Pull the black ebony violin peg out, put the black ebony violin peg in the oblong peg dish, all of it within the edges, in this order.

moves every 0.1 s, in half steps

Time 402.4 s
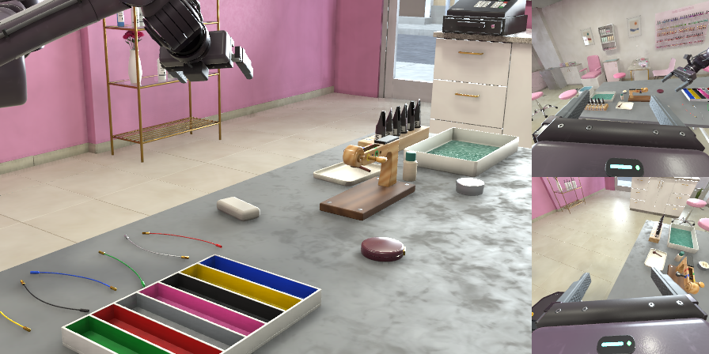C517 R482543549523550584597490479110e393530488 L429499644592507461460524411110e330545712

R498498500500500500460 L496498501
R505502503500504500460
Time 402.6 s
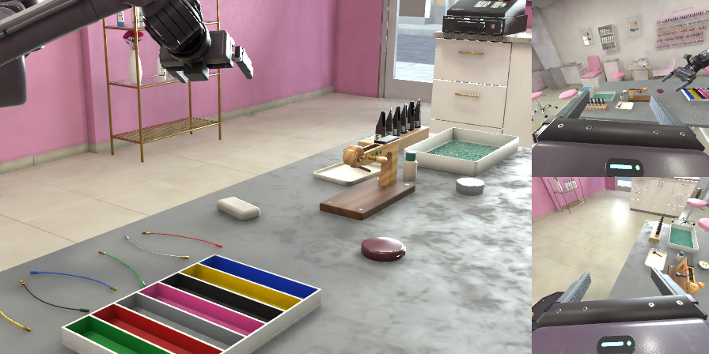C517 R482543549523550584597490479110e393530488 L429499644592507461460524411110e330545712

R516508507500510500460e498504500
R531516513502518500500
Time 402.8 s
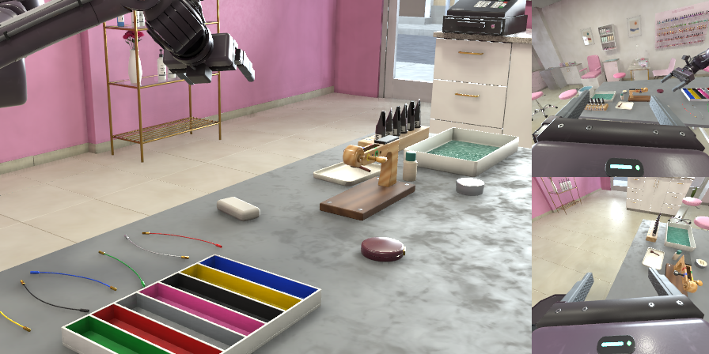C517 R485544550527550582596491474093e393530488 L429499644592507461460524411110e330545712

R548524516502528500460
R554528519502536502460
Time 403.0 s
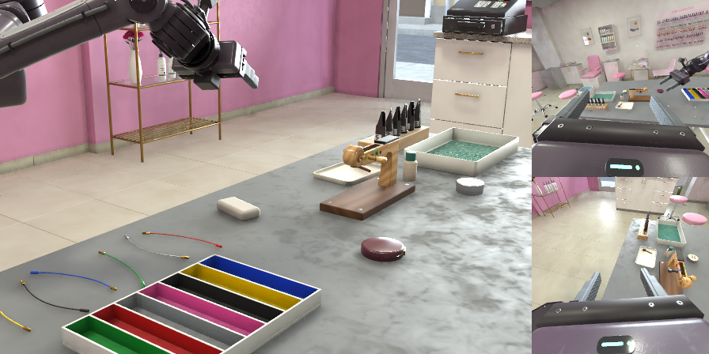C517 R491547552536549579593491463064e393534489 L429499644592507461460524411110e330545712

R554528519502538502500
R551526515500538502500
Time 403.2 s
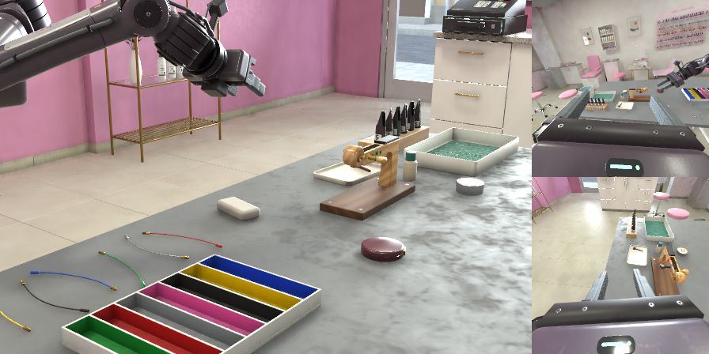C517 R497551554547549574586493450046e393537490 L429499644592507461460524411110e330545712

R547524514500538502500
R543522513502538500500
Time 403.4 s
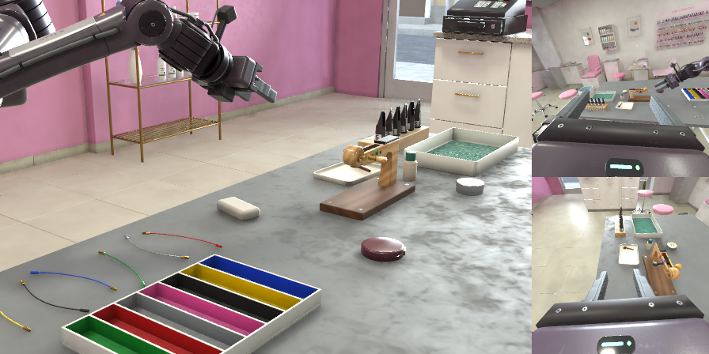C517 R503554556556549566579494438046e394539490 L429499644592507461460524411110e330545712

R543520511502538500500
R540520509502538502500
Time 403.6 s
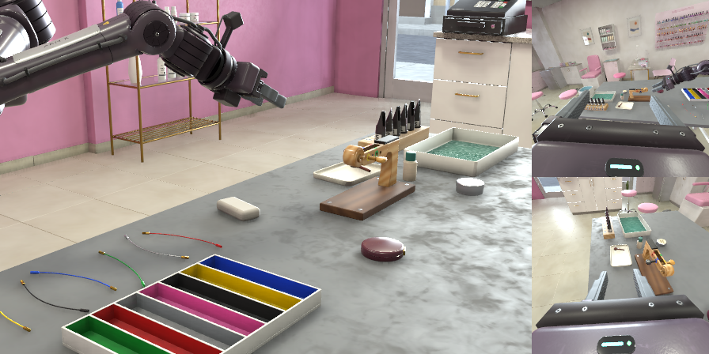C517 R508556557565549558569494428046e394541491 L429499644592507461460524411110e330545712

R538520509500540502500
R536518508500540500500
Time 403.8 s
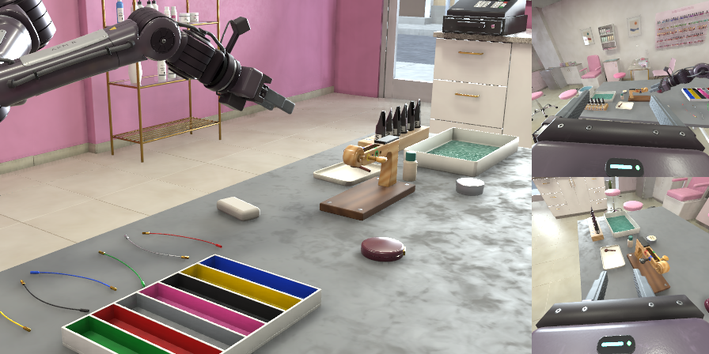C517 R511558558570550551560495420046e396541491 L429499644592507461460524411110e330545712

R534516508502538500500
R532516507502538502500e537500504
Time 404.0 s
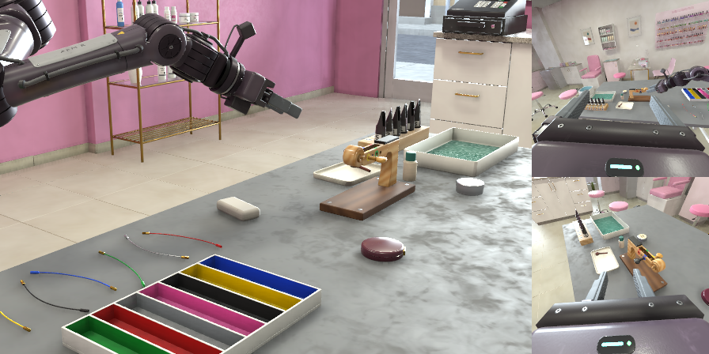C517 R515560559577549540548496413046e399541491 L429499644592507461460524411110e330545712

R531516505500538502500e546500506
R529516505500538502500e552492505
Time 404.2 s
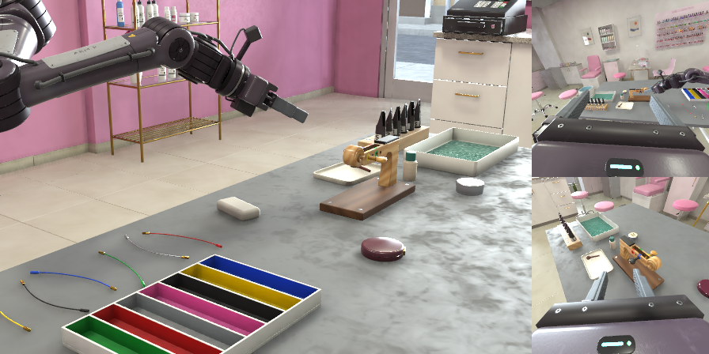C517 R520563559582550526532497405046e404541492 L429499644592507461460524411110e330545712

R527516505502538500500e557486510
R525516506502536500500e561482513
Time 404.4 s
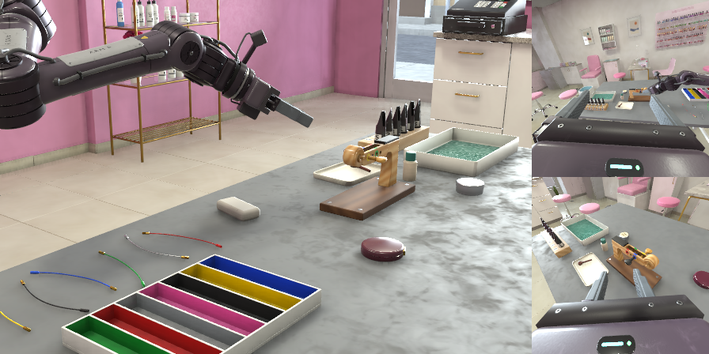C517 R523565560585550514518498402046e410540493 L429499644592507461460524411110e330545712

R525514504500536502500e572478518
R525516504501538504500e584476526
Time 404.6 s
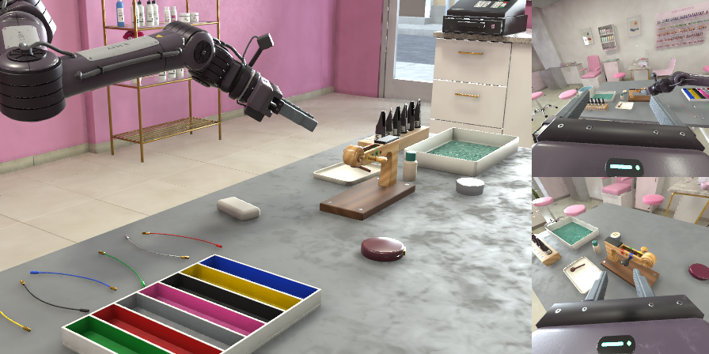C517 R526567560586551503504498400046e418537495 L429499644592507461460524411110e330545712

R523514504502538502500
R521514504500538502500
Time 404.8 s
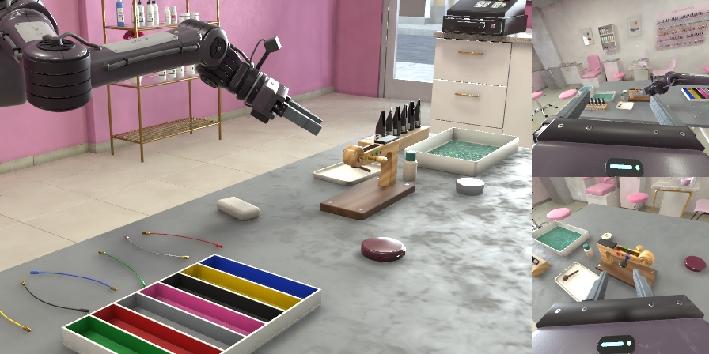C517 R529569561585552491489499401046e427534498 L429499644592507461460524411110e330545712

R519514503500538502500
R521510502502538502500
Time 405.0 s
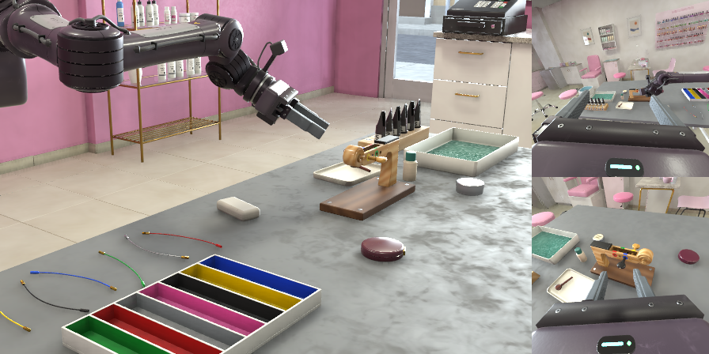C517 R532571561582552479475499403046e438528504 L429499644592507461460524411110e330545712

R518510501502538502500
R516510501500538502500
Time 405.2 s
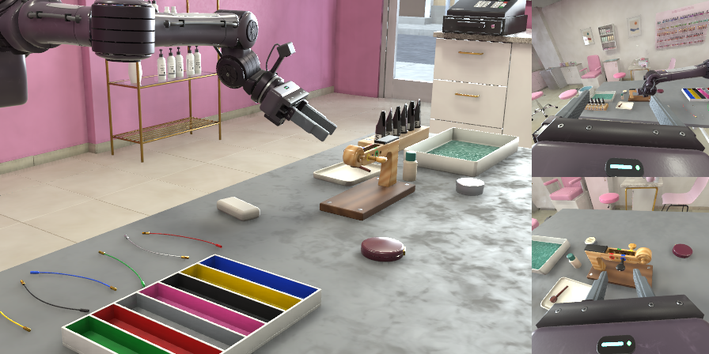C517 R534572561579553468462500407046e448519513 L429499644592507461460524411110e330545712

R515514503501538504500
R511514504503534504500e554440610
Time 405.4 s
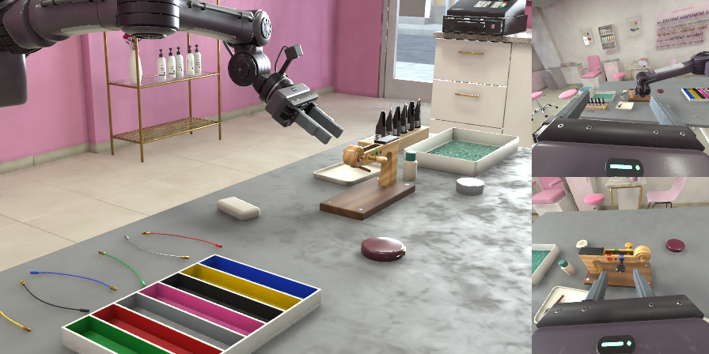C517 R536574562573554458450500414046e456511525 L429499644592507461460524411110e330545712

R509510503502528502500e535446595
R504500499502520500500e520464568
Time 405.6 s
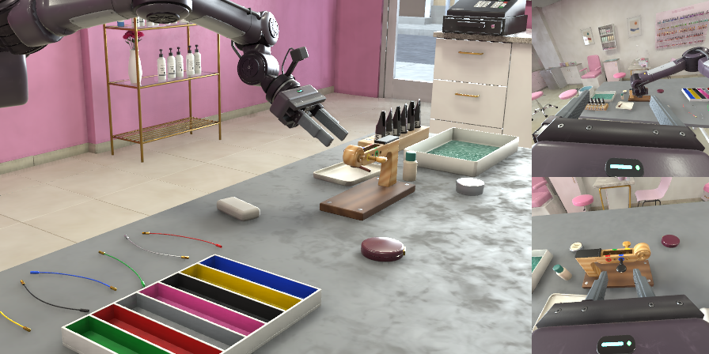C517 R538574562569554451442500419046e460505535 L429499644592507461460524411110e330545712

hold
hold
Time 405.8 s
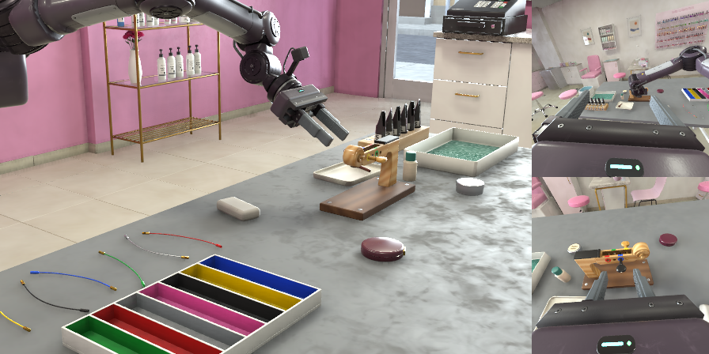C517 R538575562568554450440500420046e461503539 L429499644592507461460524411110e330545712

hold
hold
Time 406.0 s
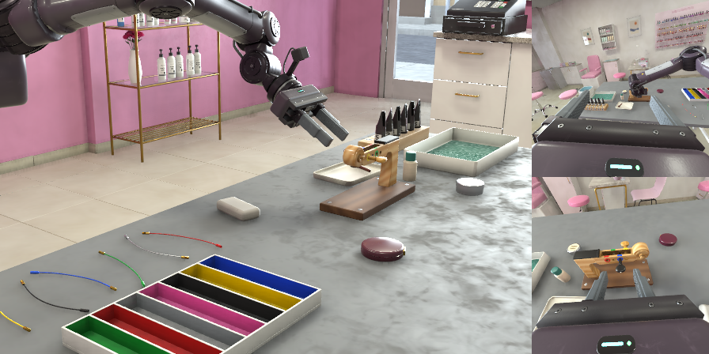C517 R538575562567554450440500420046e461503538 L429499644592507461460524411110e331545712

R498498500
R500500500
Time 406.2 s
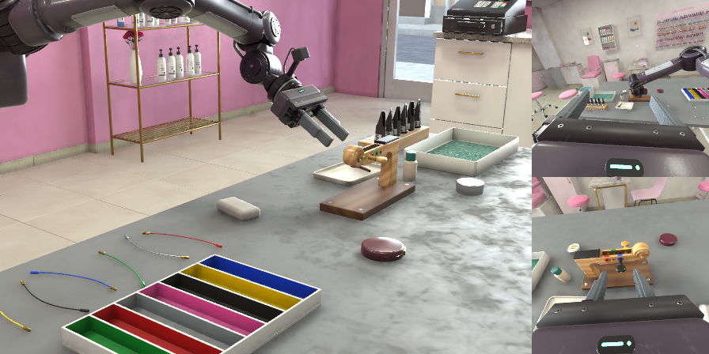C517 R538575562567554450440500420046e461503538 L429499644592507461460524411110e330545712

R505504493
R512508488e502510500
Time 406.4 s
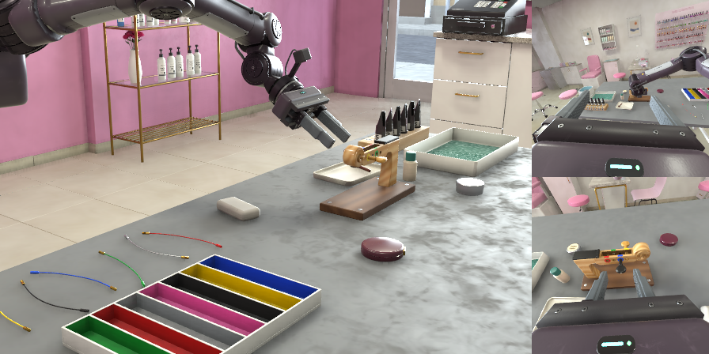C517 R539576561567554450440500420046e461504538 L429499644592507461460524411110e330545712

R519514482e503520495
R521516480500500500500e505528493
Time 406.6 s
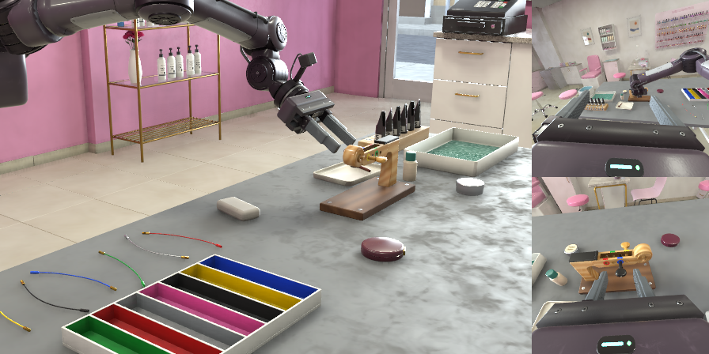C517 R541577560567554450440500420046e461506537 L429499644592507461460524411110e331545712

R519514482e503520495
R514510485500500500500e502514498
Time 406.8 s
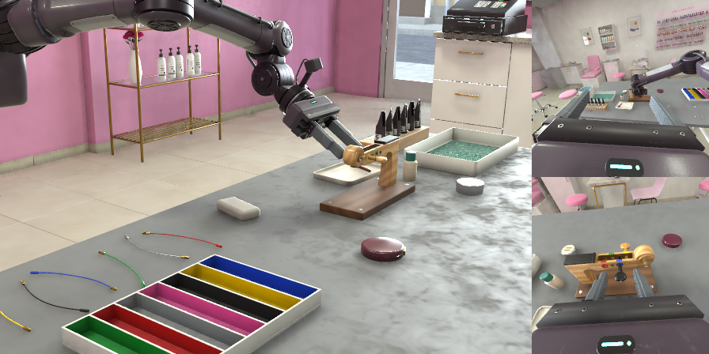C517 R543579557567554449440500420046e461508536 L429499644592507461460524411110e330545712

hold
hold
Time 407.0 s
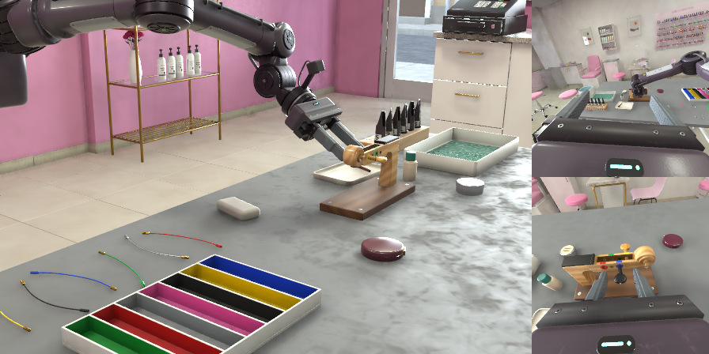C517 R544580557567554449440500420046e461509536 L429499644592507461460524411110e330545712

hold
hold
hold
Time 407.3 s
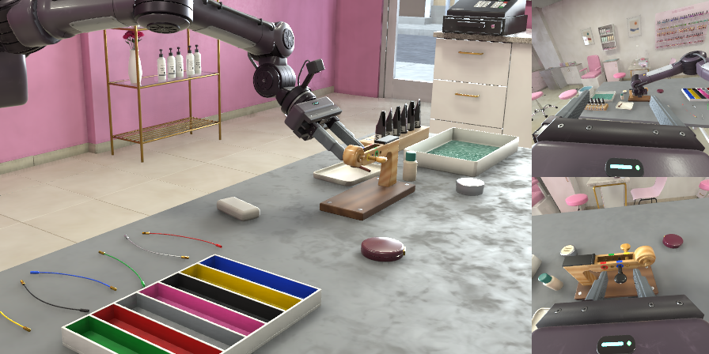C517 R544580557567554450440500420046e461509536 L429499644592507461460524411110e330545712

R494498499
hold
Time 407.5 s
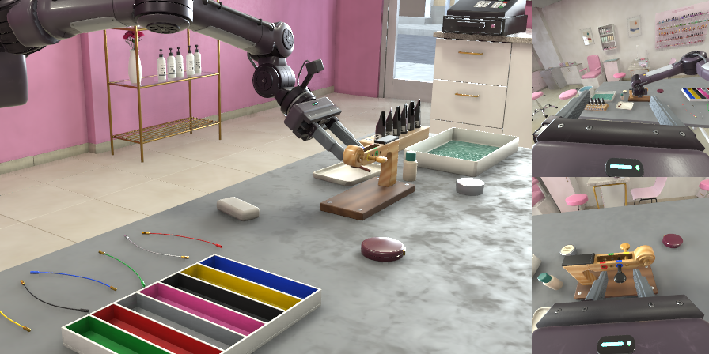C517 R544580557567554450440500420046e461509535 L429499644592507461460524411110e330545712

hold
R498496500500500500460
R498496500500500500460
R498496500500500500460
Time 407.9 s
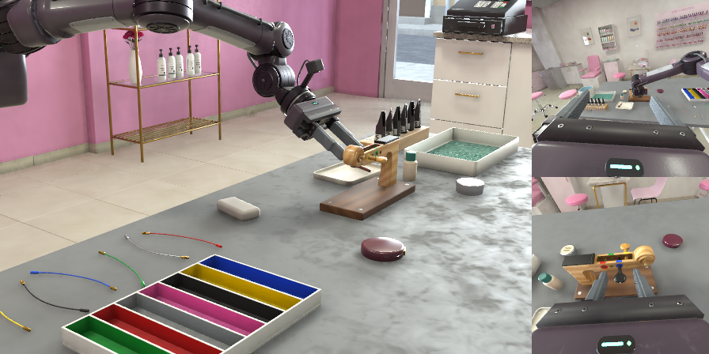C517 R544580557567555450440500420046e461509535 L429499644592507461460524411110e330545712

hold
hold
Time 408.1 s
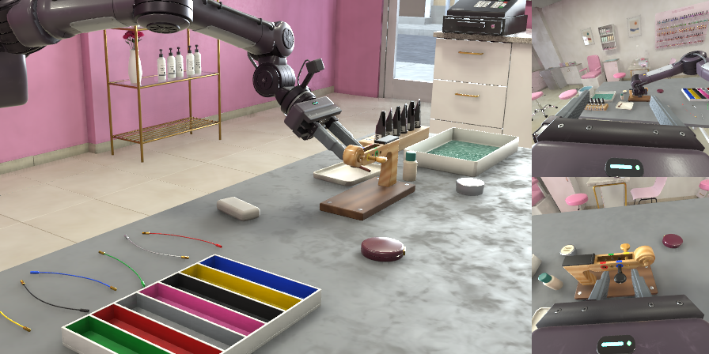C517 R544580557567555450440500420032e461509535 L429499644592507461460524411110e330545712

R496498499500500500461
hold
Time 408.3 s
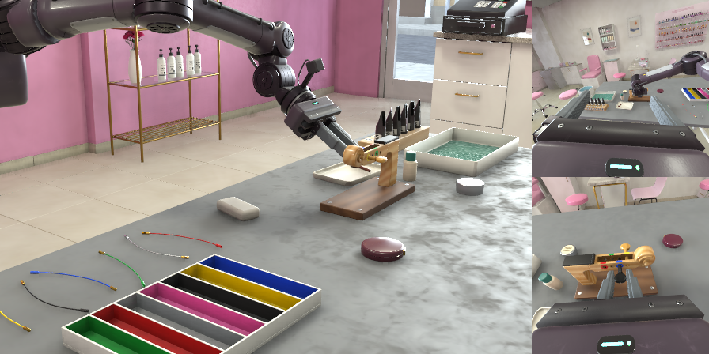C517 R544580557567555450440500420020e461509535 L429499644592507461460524411110e330545712

R496498499
hold
R494498501
R491498504
R489498504e503508504
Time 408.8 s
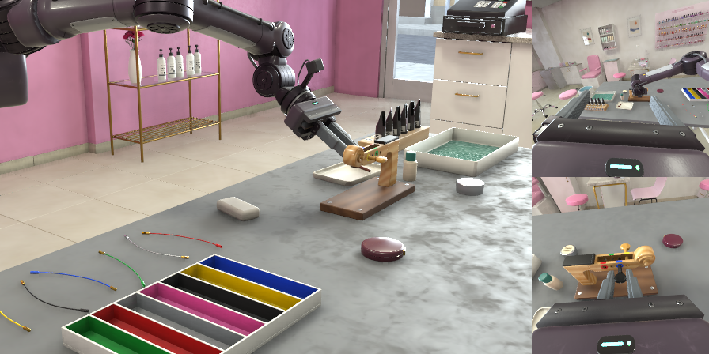C517 R544580557567554450440500420020e461509535 L429499644592507461460524411110e330545712

R487498506e505514503
R485498507e503506506 L494498501
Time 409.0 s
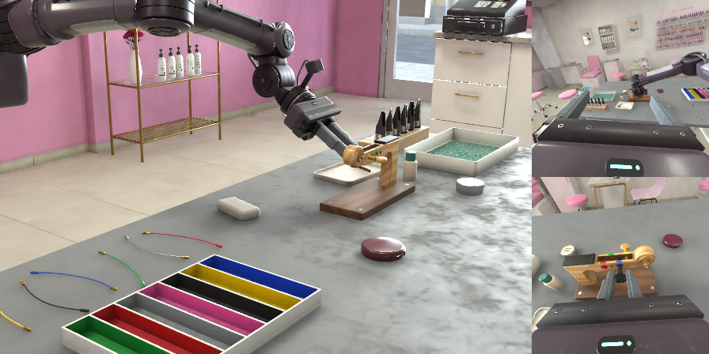C517 R544580557567554449440500420020e461511535 L429499644592507461460524411110e330545712

R487498504
R485498507
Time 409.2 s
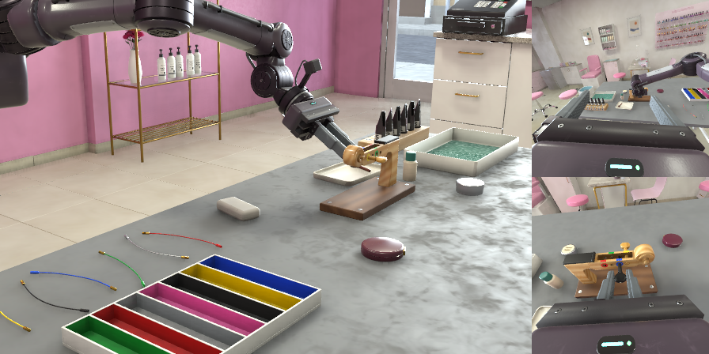C517 R543580557567554450440500420020e461511535 L429499644592507461460524411110e330545712

R480498512
R476496514
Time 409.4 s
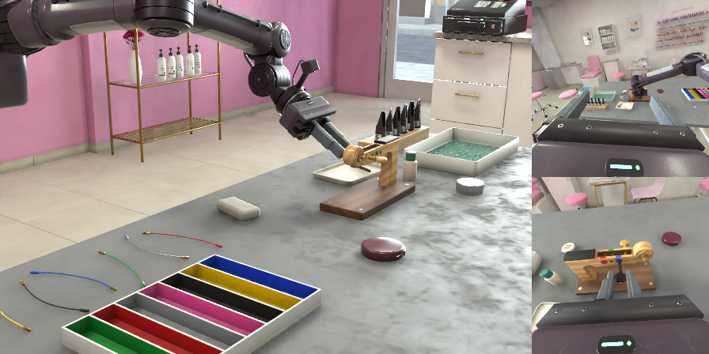C517 R541580559567555450440500420020e461511535 L429499644592507461460524411110e331545712

R475496519e508490523
R475498519e507478527
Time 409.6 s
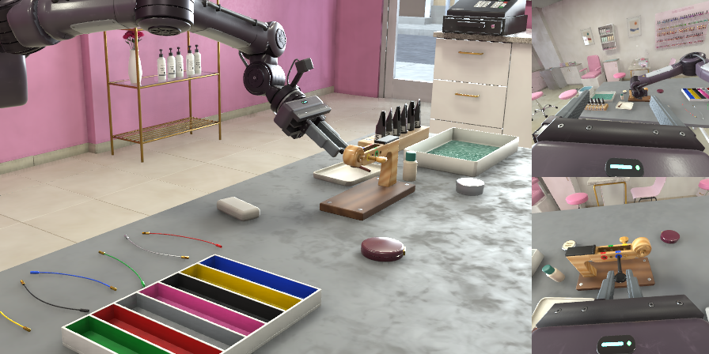C517 R539580561567555450440500420020e461510537 L429499644592507461460524411110e331545712

R480498514e505472528 L496500501
R487496506e503482520
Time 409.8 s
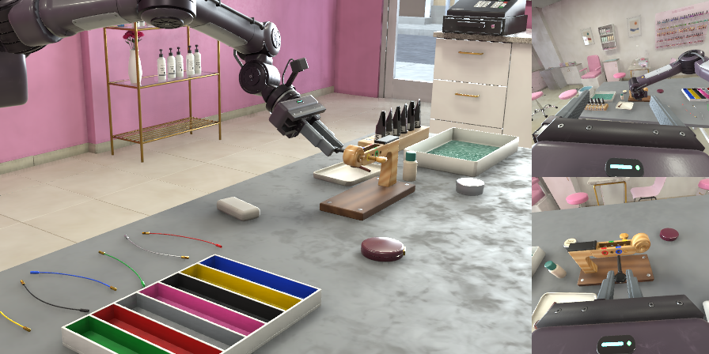C517 R537580562567555450440500420020e462507539 L429499644592507461460524411110e330545712

R492496501
R496498499
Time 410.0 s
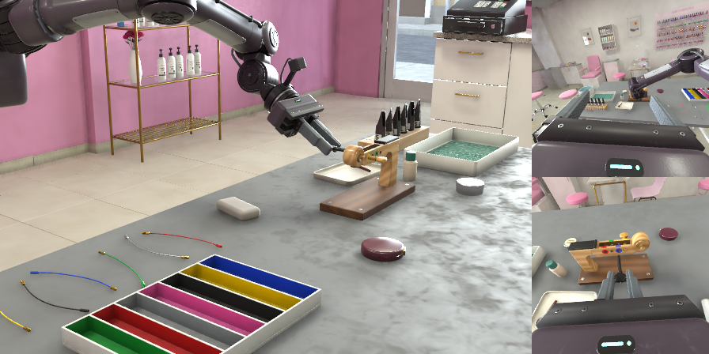C517 R536580563567555450440500420020e462506540 L429499644592507461460524411110e330545712

hold
hold
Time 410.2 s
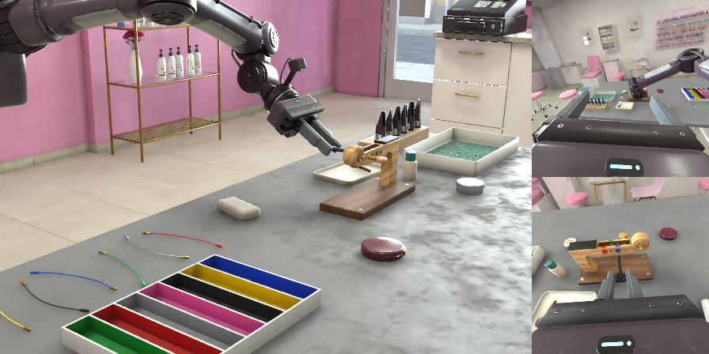C517 R536580563567555450440500420020e462506540 L429499644592507461460524411110e330545712

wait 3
R498496500
hold
hold
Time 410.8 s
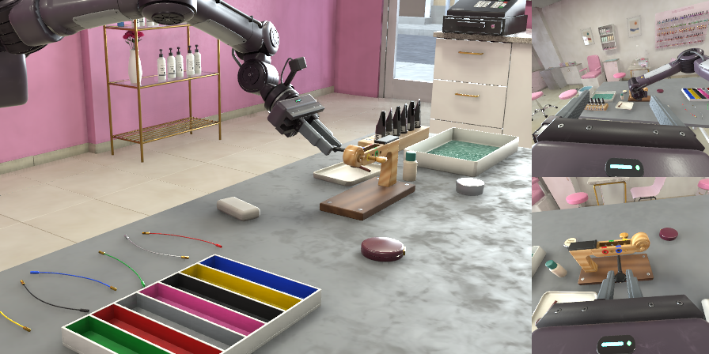C517 R536580563567555450440500420020e462506540 L429499644592507461460524411110e330545712

R496498503
R500502512500498500500
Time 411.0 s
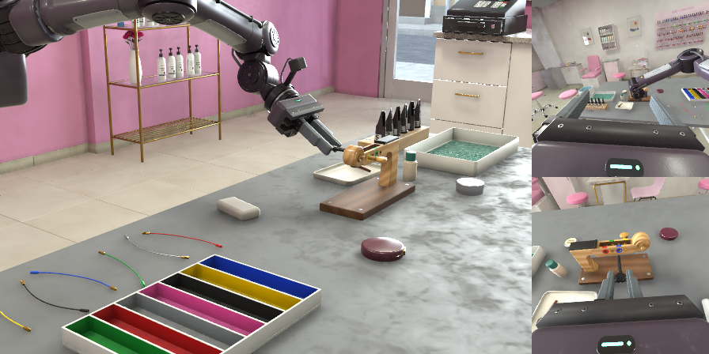C517 R536580563567555450440500420020e462506540 L429499644592507461460524411110e330545712

R505508526500498502500
R511518551503496506500
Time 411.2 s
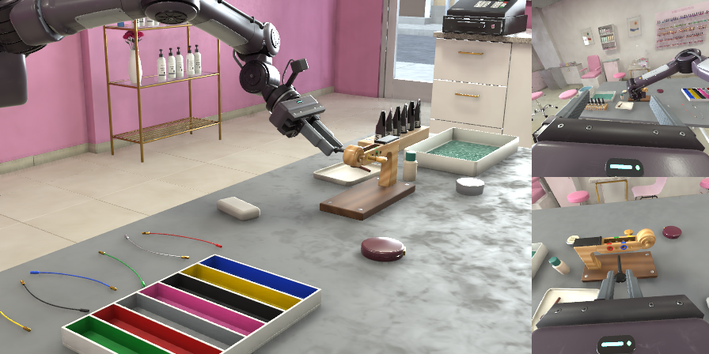C517 R537581567567556450441499419020e463506543 L429499644592507461460524411110e330545712

R515526573505494507500
R517532584508492509500
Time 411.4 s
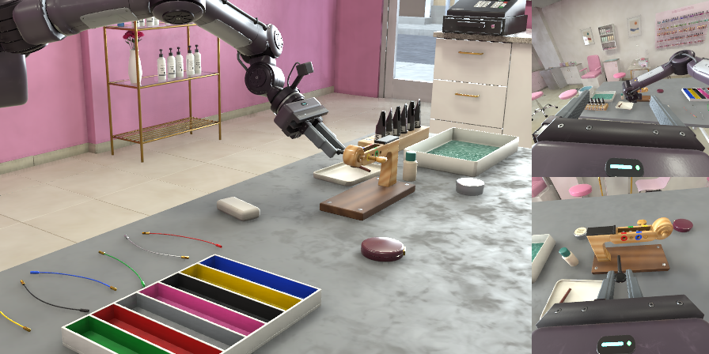C517 R540585576566559453443499418020e464506549 L429499644592507461460524411110e330545712

R520534588508492509500
R519534586508492509500
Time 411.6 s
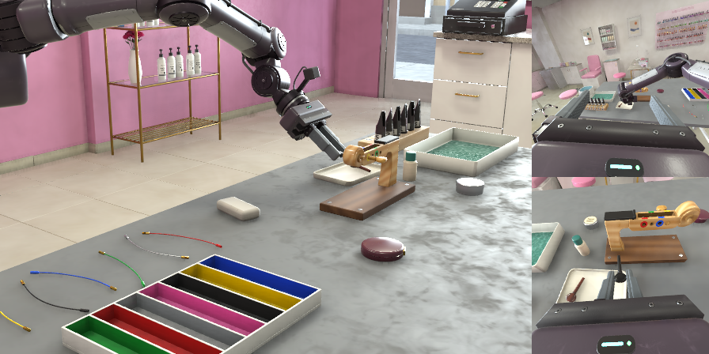C517 R542589586565562457445499416020e466508557 L429499644592507461460524411110e330545712

R516532578505492507500
R512524555505494505500e501528542
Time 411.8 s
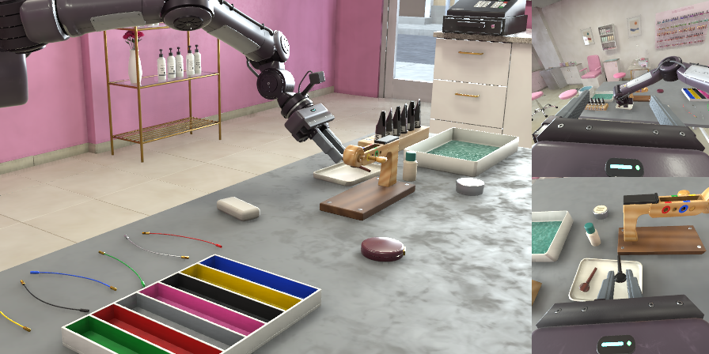C517 R544593594564565460447499415020e466510565 L429499644592507461460524411110e330545712

R506514533505496503500e500520524
R500506514
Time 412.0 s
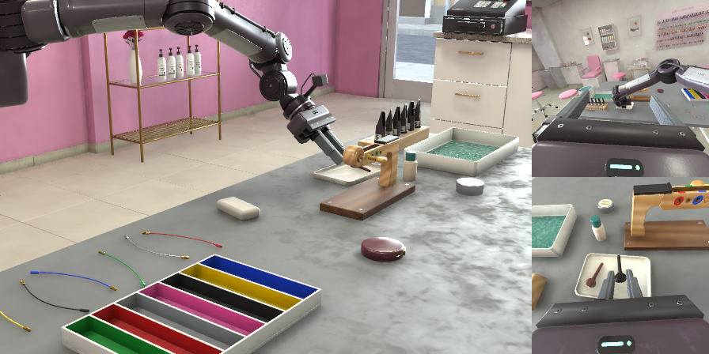C517 R545595596564566461448500414020e466513567 L429499644592507461460524411110e331545712

hold
hold
hold
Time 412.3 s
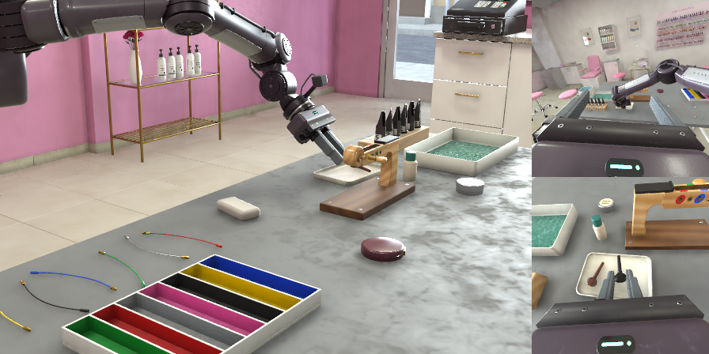C517 R545595597564566461448500414020e466513568 L429499644592507461460524411110e331545712

R498504498
R498512498498498498500
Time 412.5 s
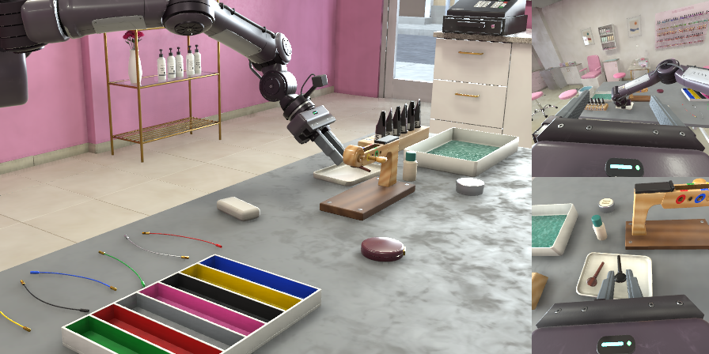C517 R545595597564566461448500414020e466513568 L429499644592507461460524411110e330545712

R498516498
R498516498498500498500
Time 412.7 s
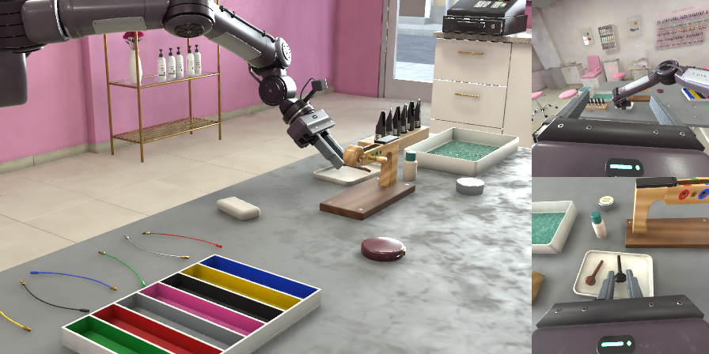C517 R545597597565566461449500414020e466514568 L429499644592507461460524411110e330545712

R498512498500500498500
R498508498
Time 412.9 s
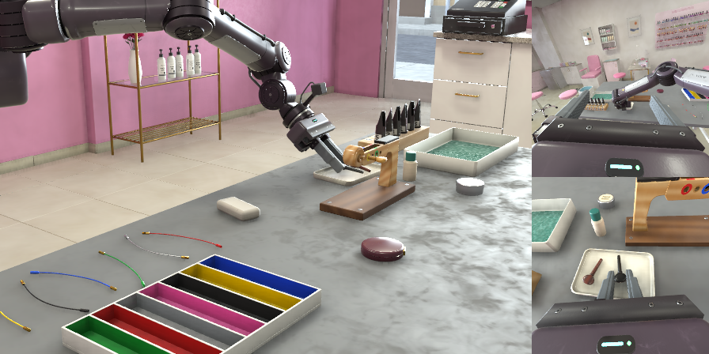C517 R545599597565565461449499414020e466515569 L429499644592507461460524411110e330545712

hold
hold
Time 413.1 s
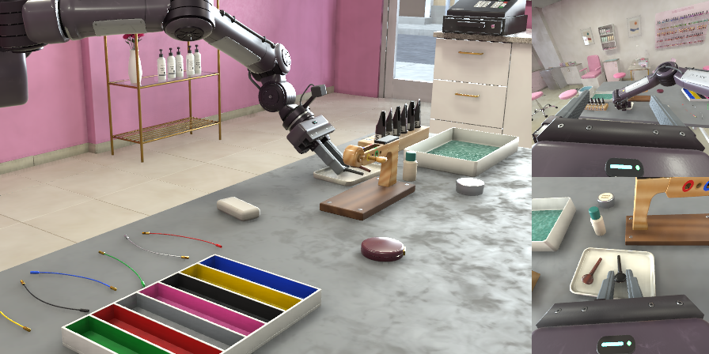C517 R545600596565565461449500414020e466515569 L429499644592507461460524411110e330545712

hold
R498498500500500500516
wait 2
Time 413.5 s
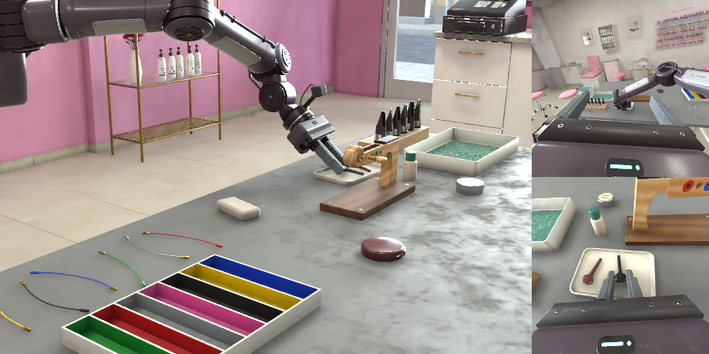C517 R545600596565565461449500414020e466515569 L429499644592507461460524411110e330545712

hold
hold
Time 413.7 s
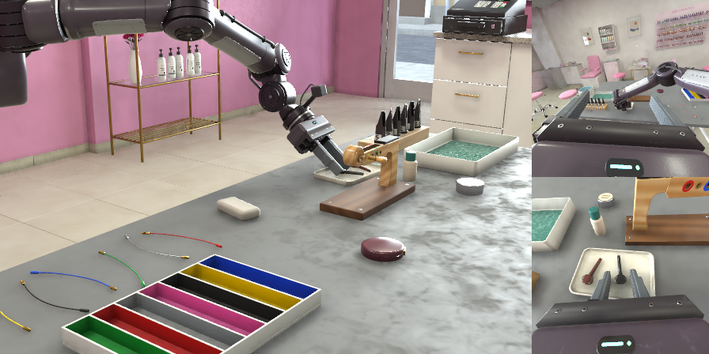C517 R545600596565565461449500414036e466515569 L429499644592507461460524411110e330545712

hold
R498496498
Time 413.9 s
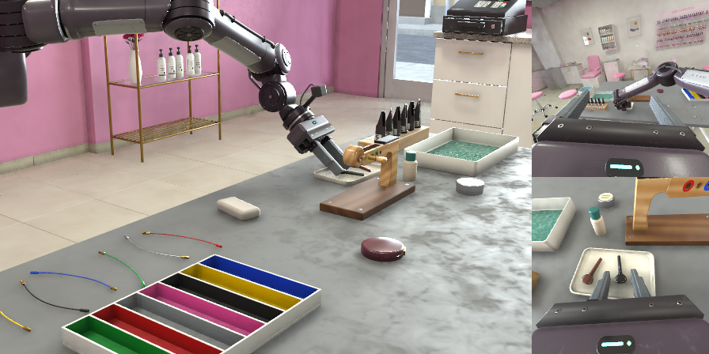C517 R545600597565565461449500414036e466515569 L429499644592507461460524411110e330545712

R498488498
R498476498
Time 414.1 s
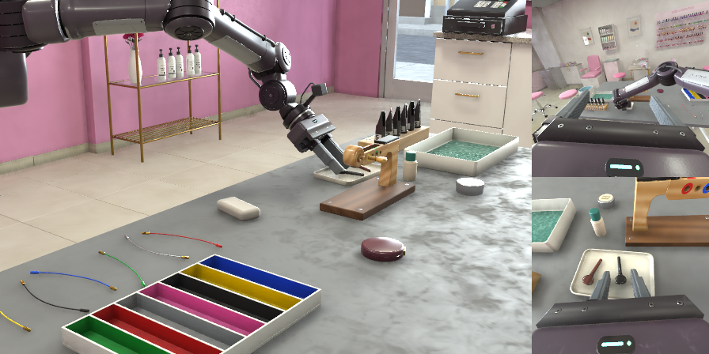C517 R545598596565565461449500414036e466515569 L429499644592507461460524411110e330545712

R498460500
R502442502
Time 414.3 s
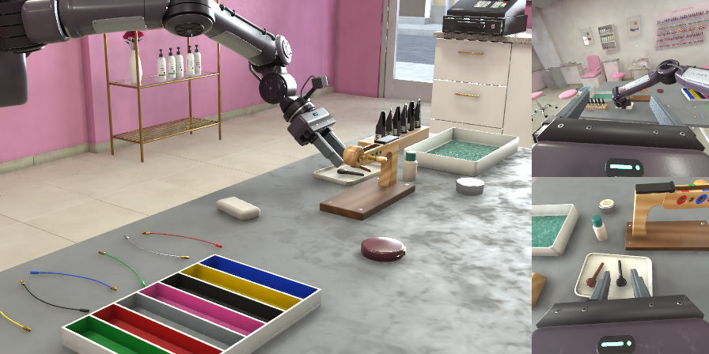C517 R546594596565565461449500414036e466513568 L429499644592507461460524411110e330545712

R509426505500500502500
R513420504503500504500
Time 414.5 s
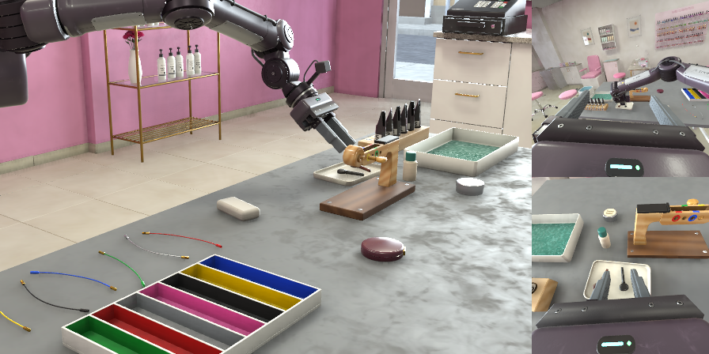C517 R547588597565566462449500414036e466510567 L429499644592507461460524411110e330545712

R513424504503502504500
R511436502
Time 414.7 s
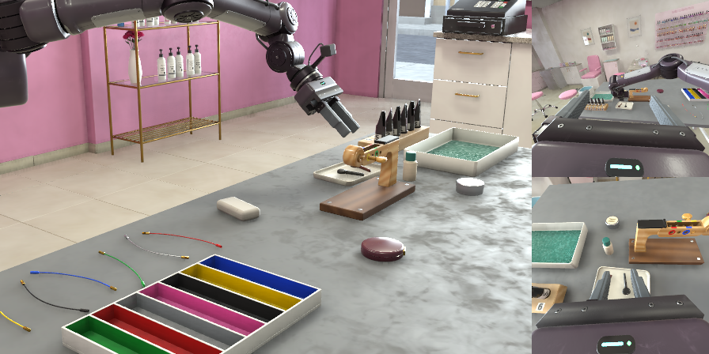C517 R549577597563567462449500414036e466507566 L429499644592507461460524411110e330545712

R507454503500500502500
R502472502
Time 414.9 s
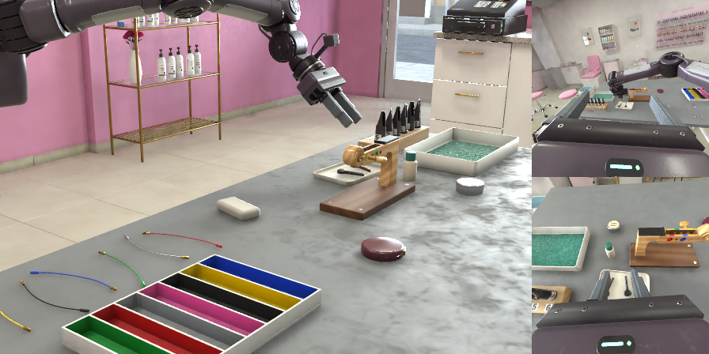C517 R550574598563568462449500414036e465505566 L429499644592507461460524411110e330545712

R500484500
hold
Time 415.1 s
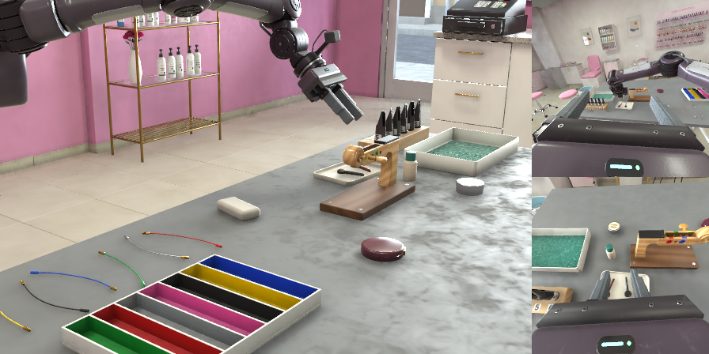C517 R550572598563568462449500414036e465505566 L429499644592507461460524411110e330545712

hold
hold
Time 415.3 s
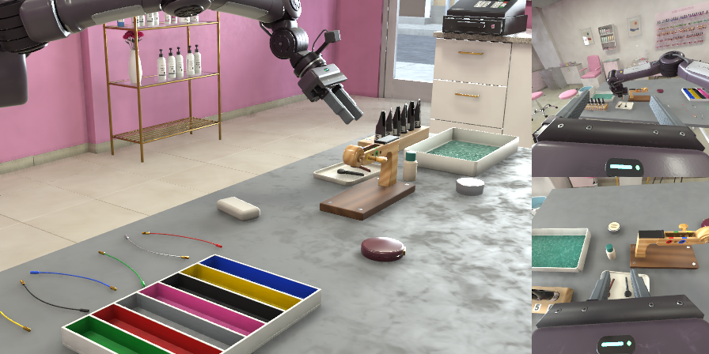C517 R550572598563568462449500414036e465505566 L429499644592507461460524411110e330545712

hold
hold
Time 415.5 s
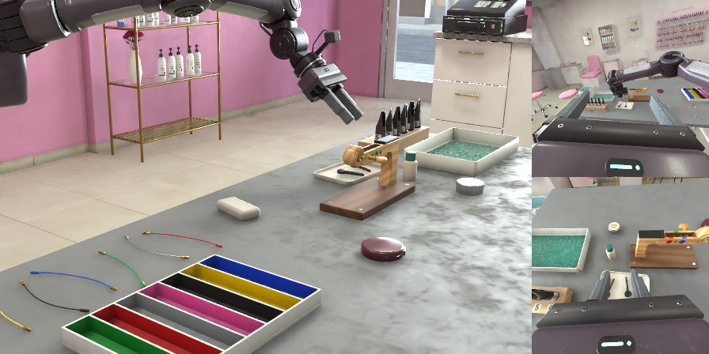C517 R550573598563568462449500414036e465505566 L429499644592507461460524411110e330545712

R496498499
hold
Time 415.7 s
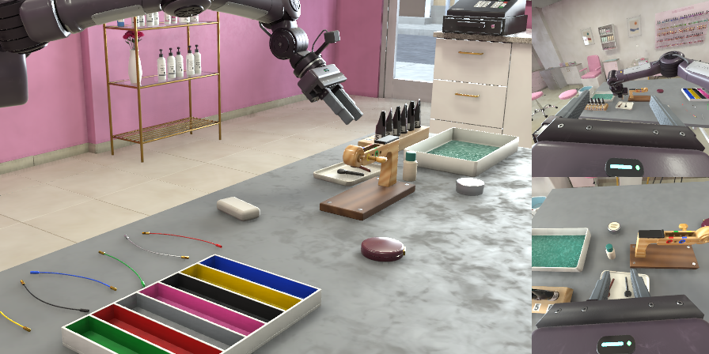C517 R550573598563568462449500414036e465505566 L429499644592507461460524411110e330545712

hold
hold
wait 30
done
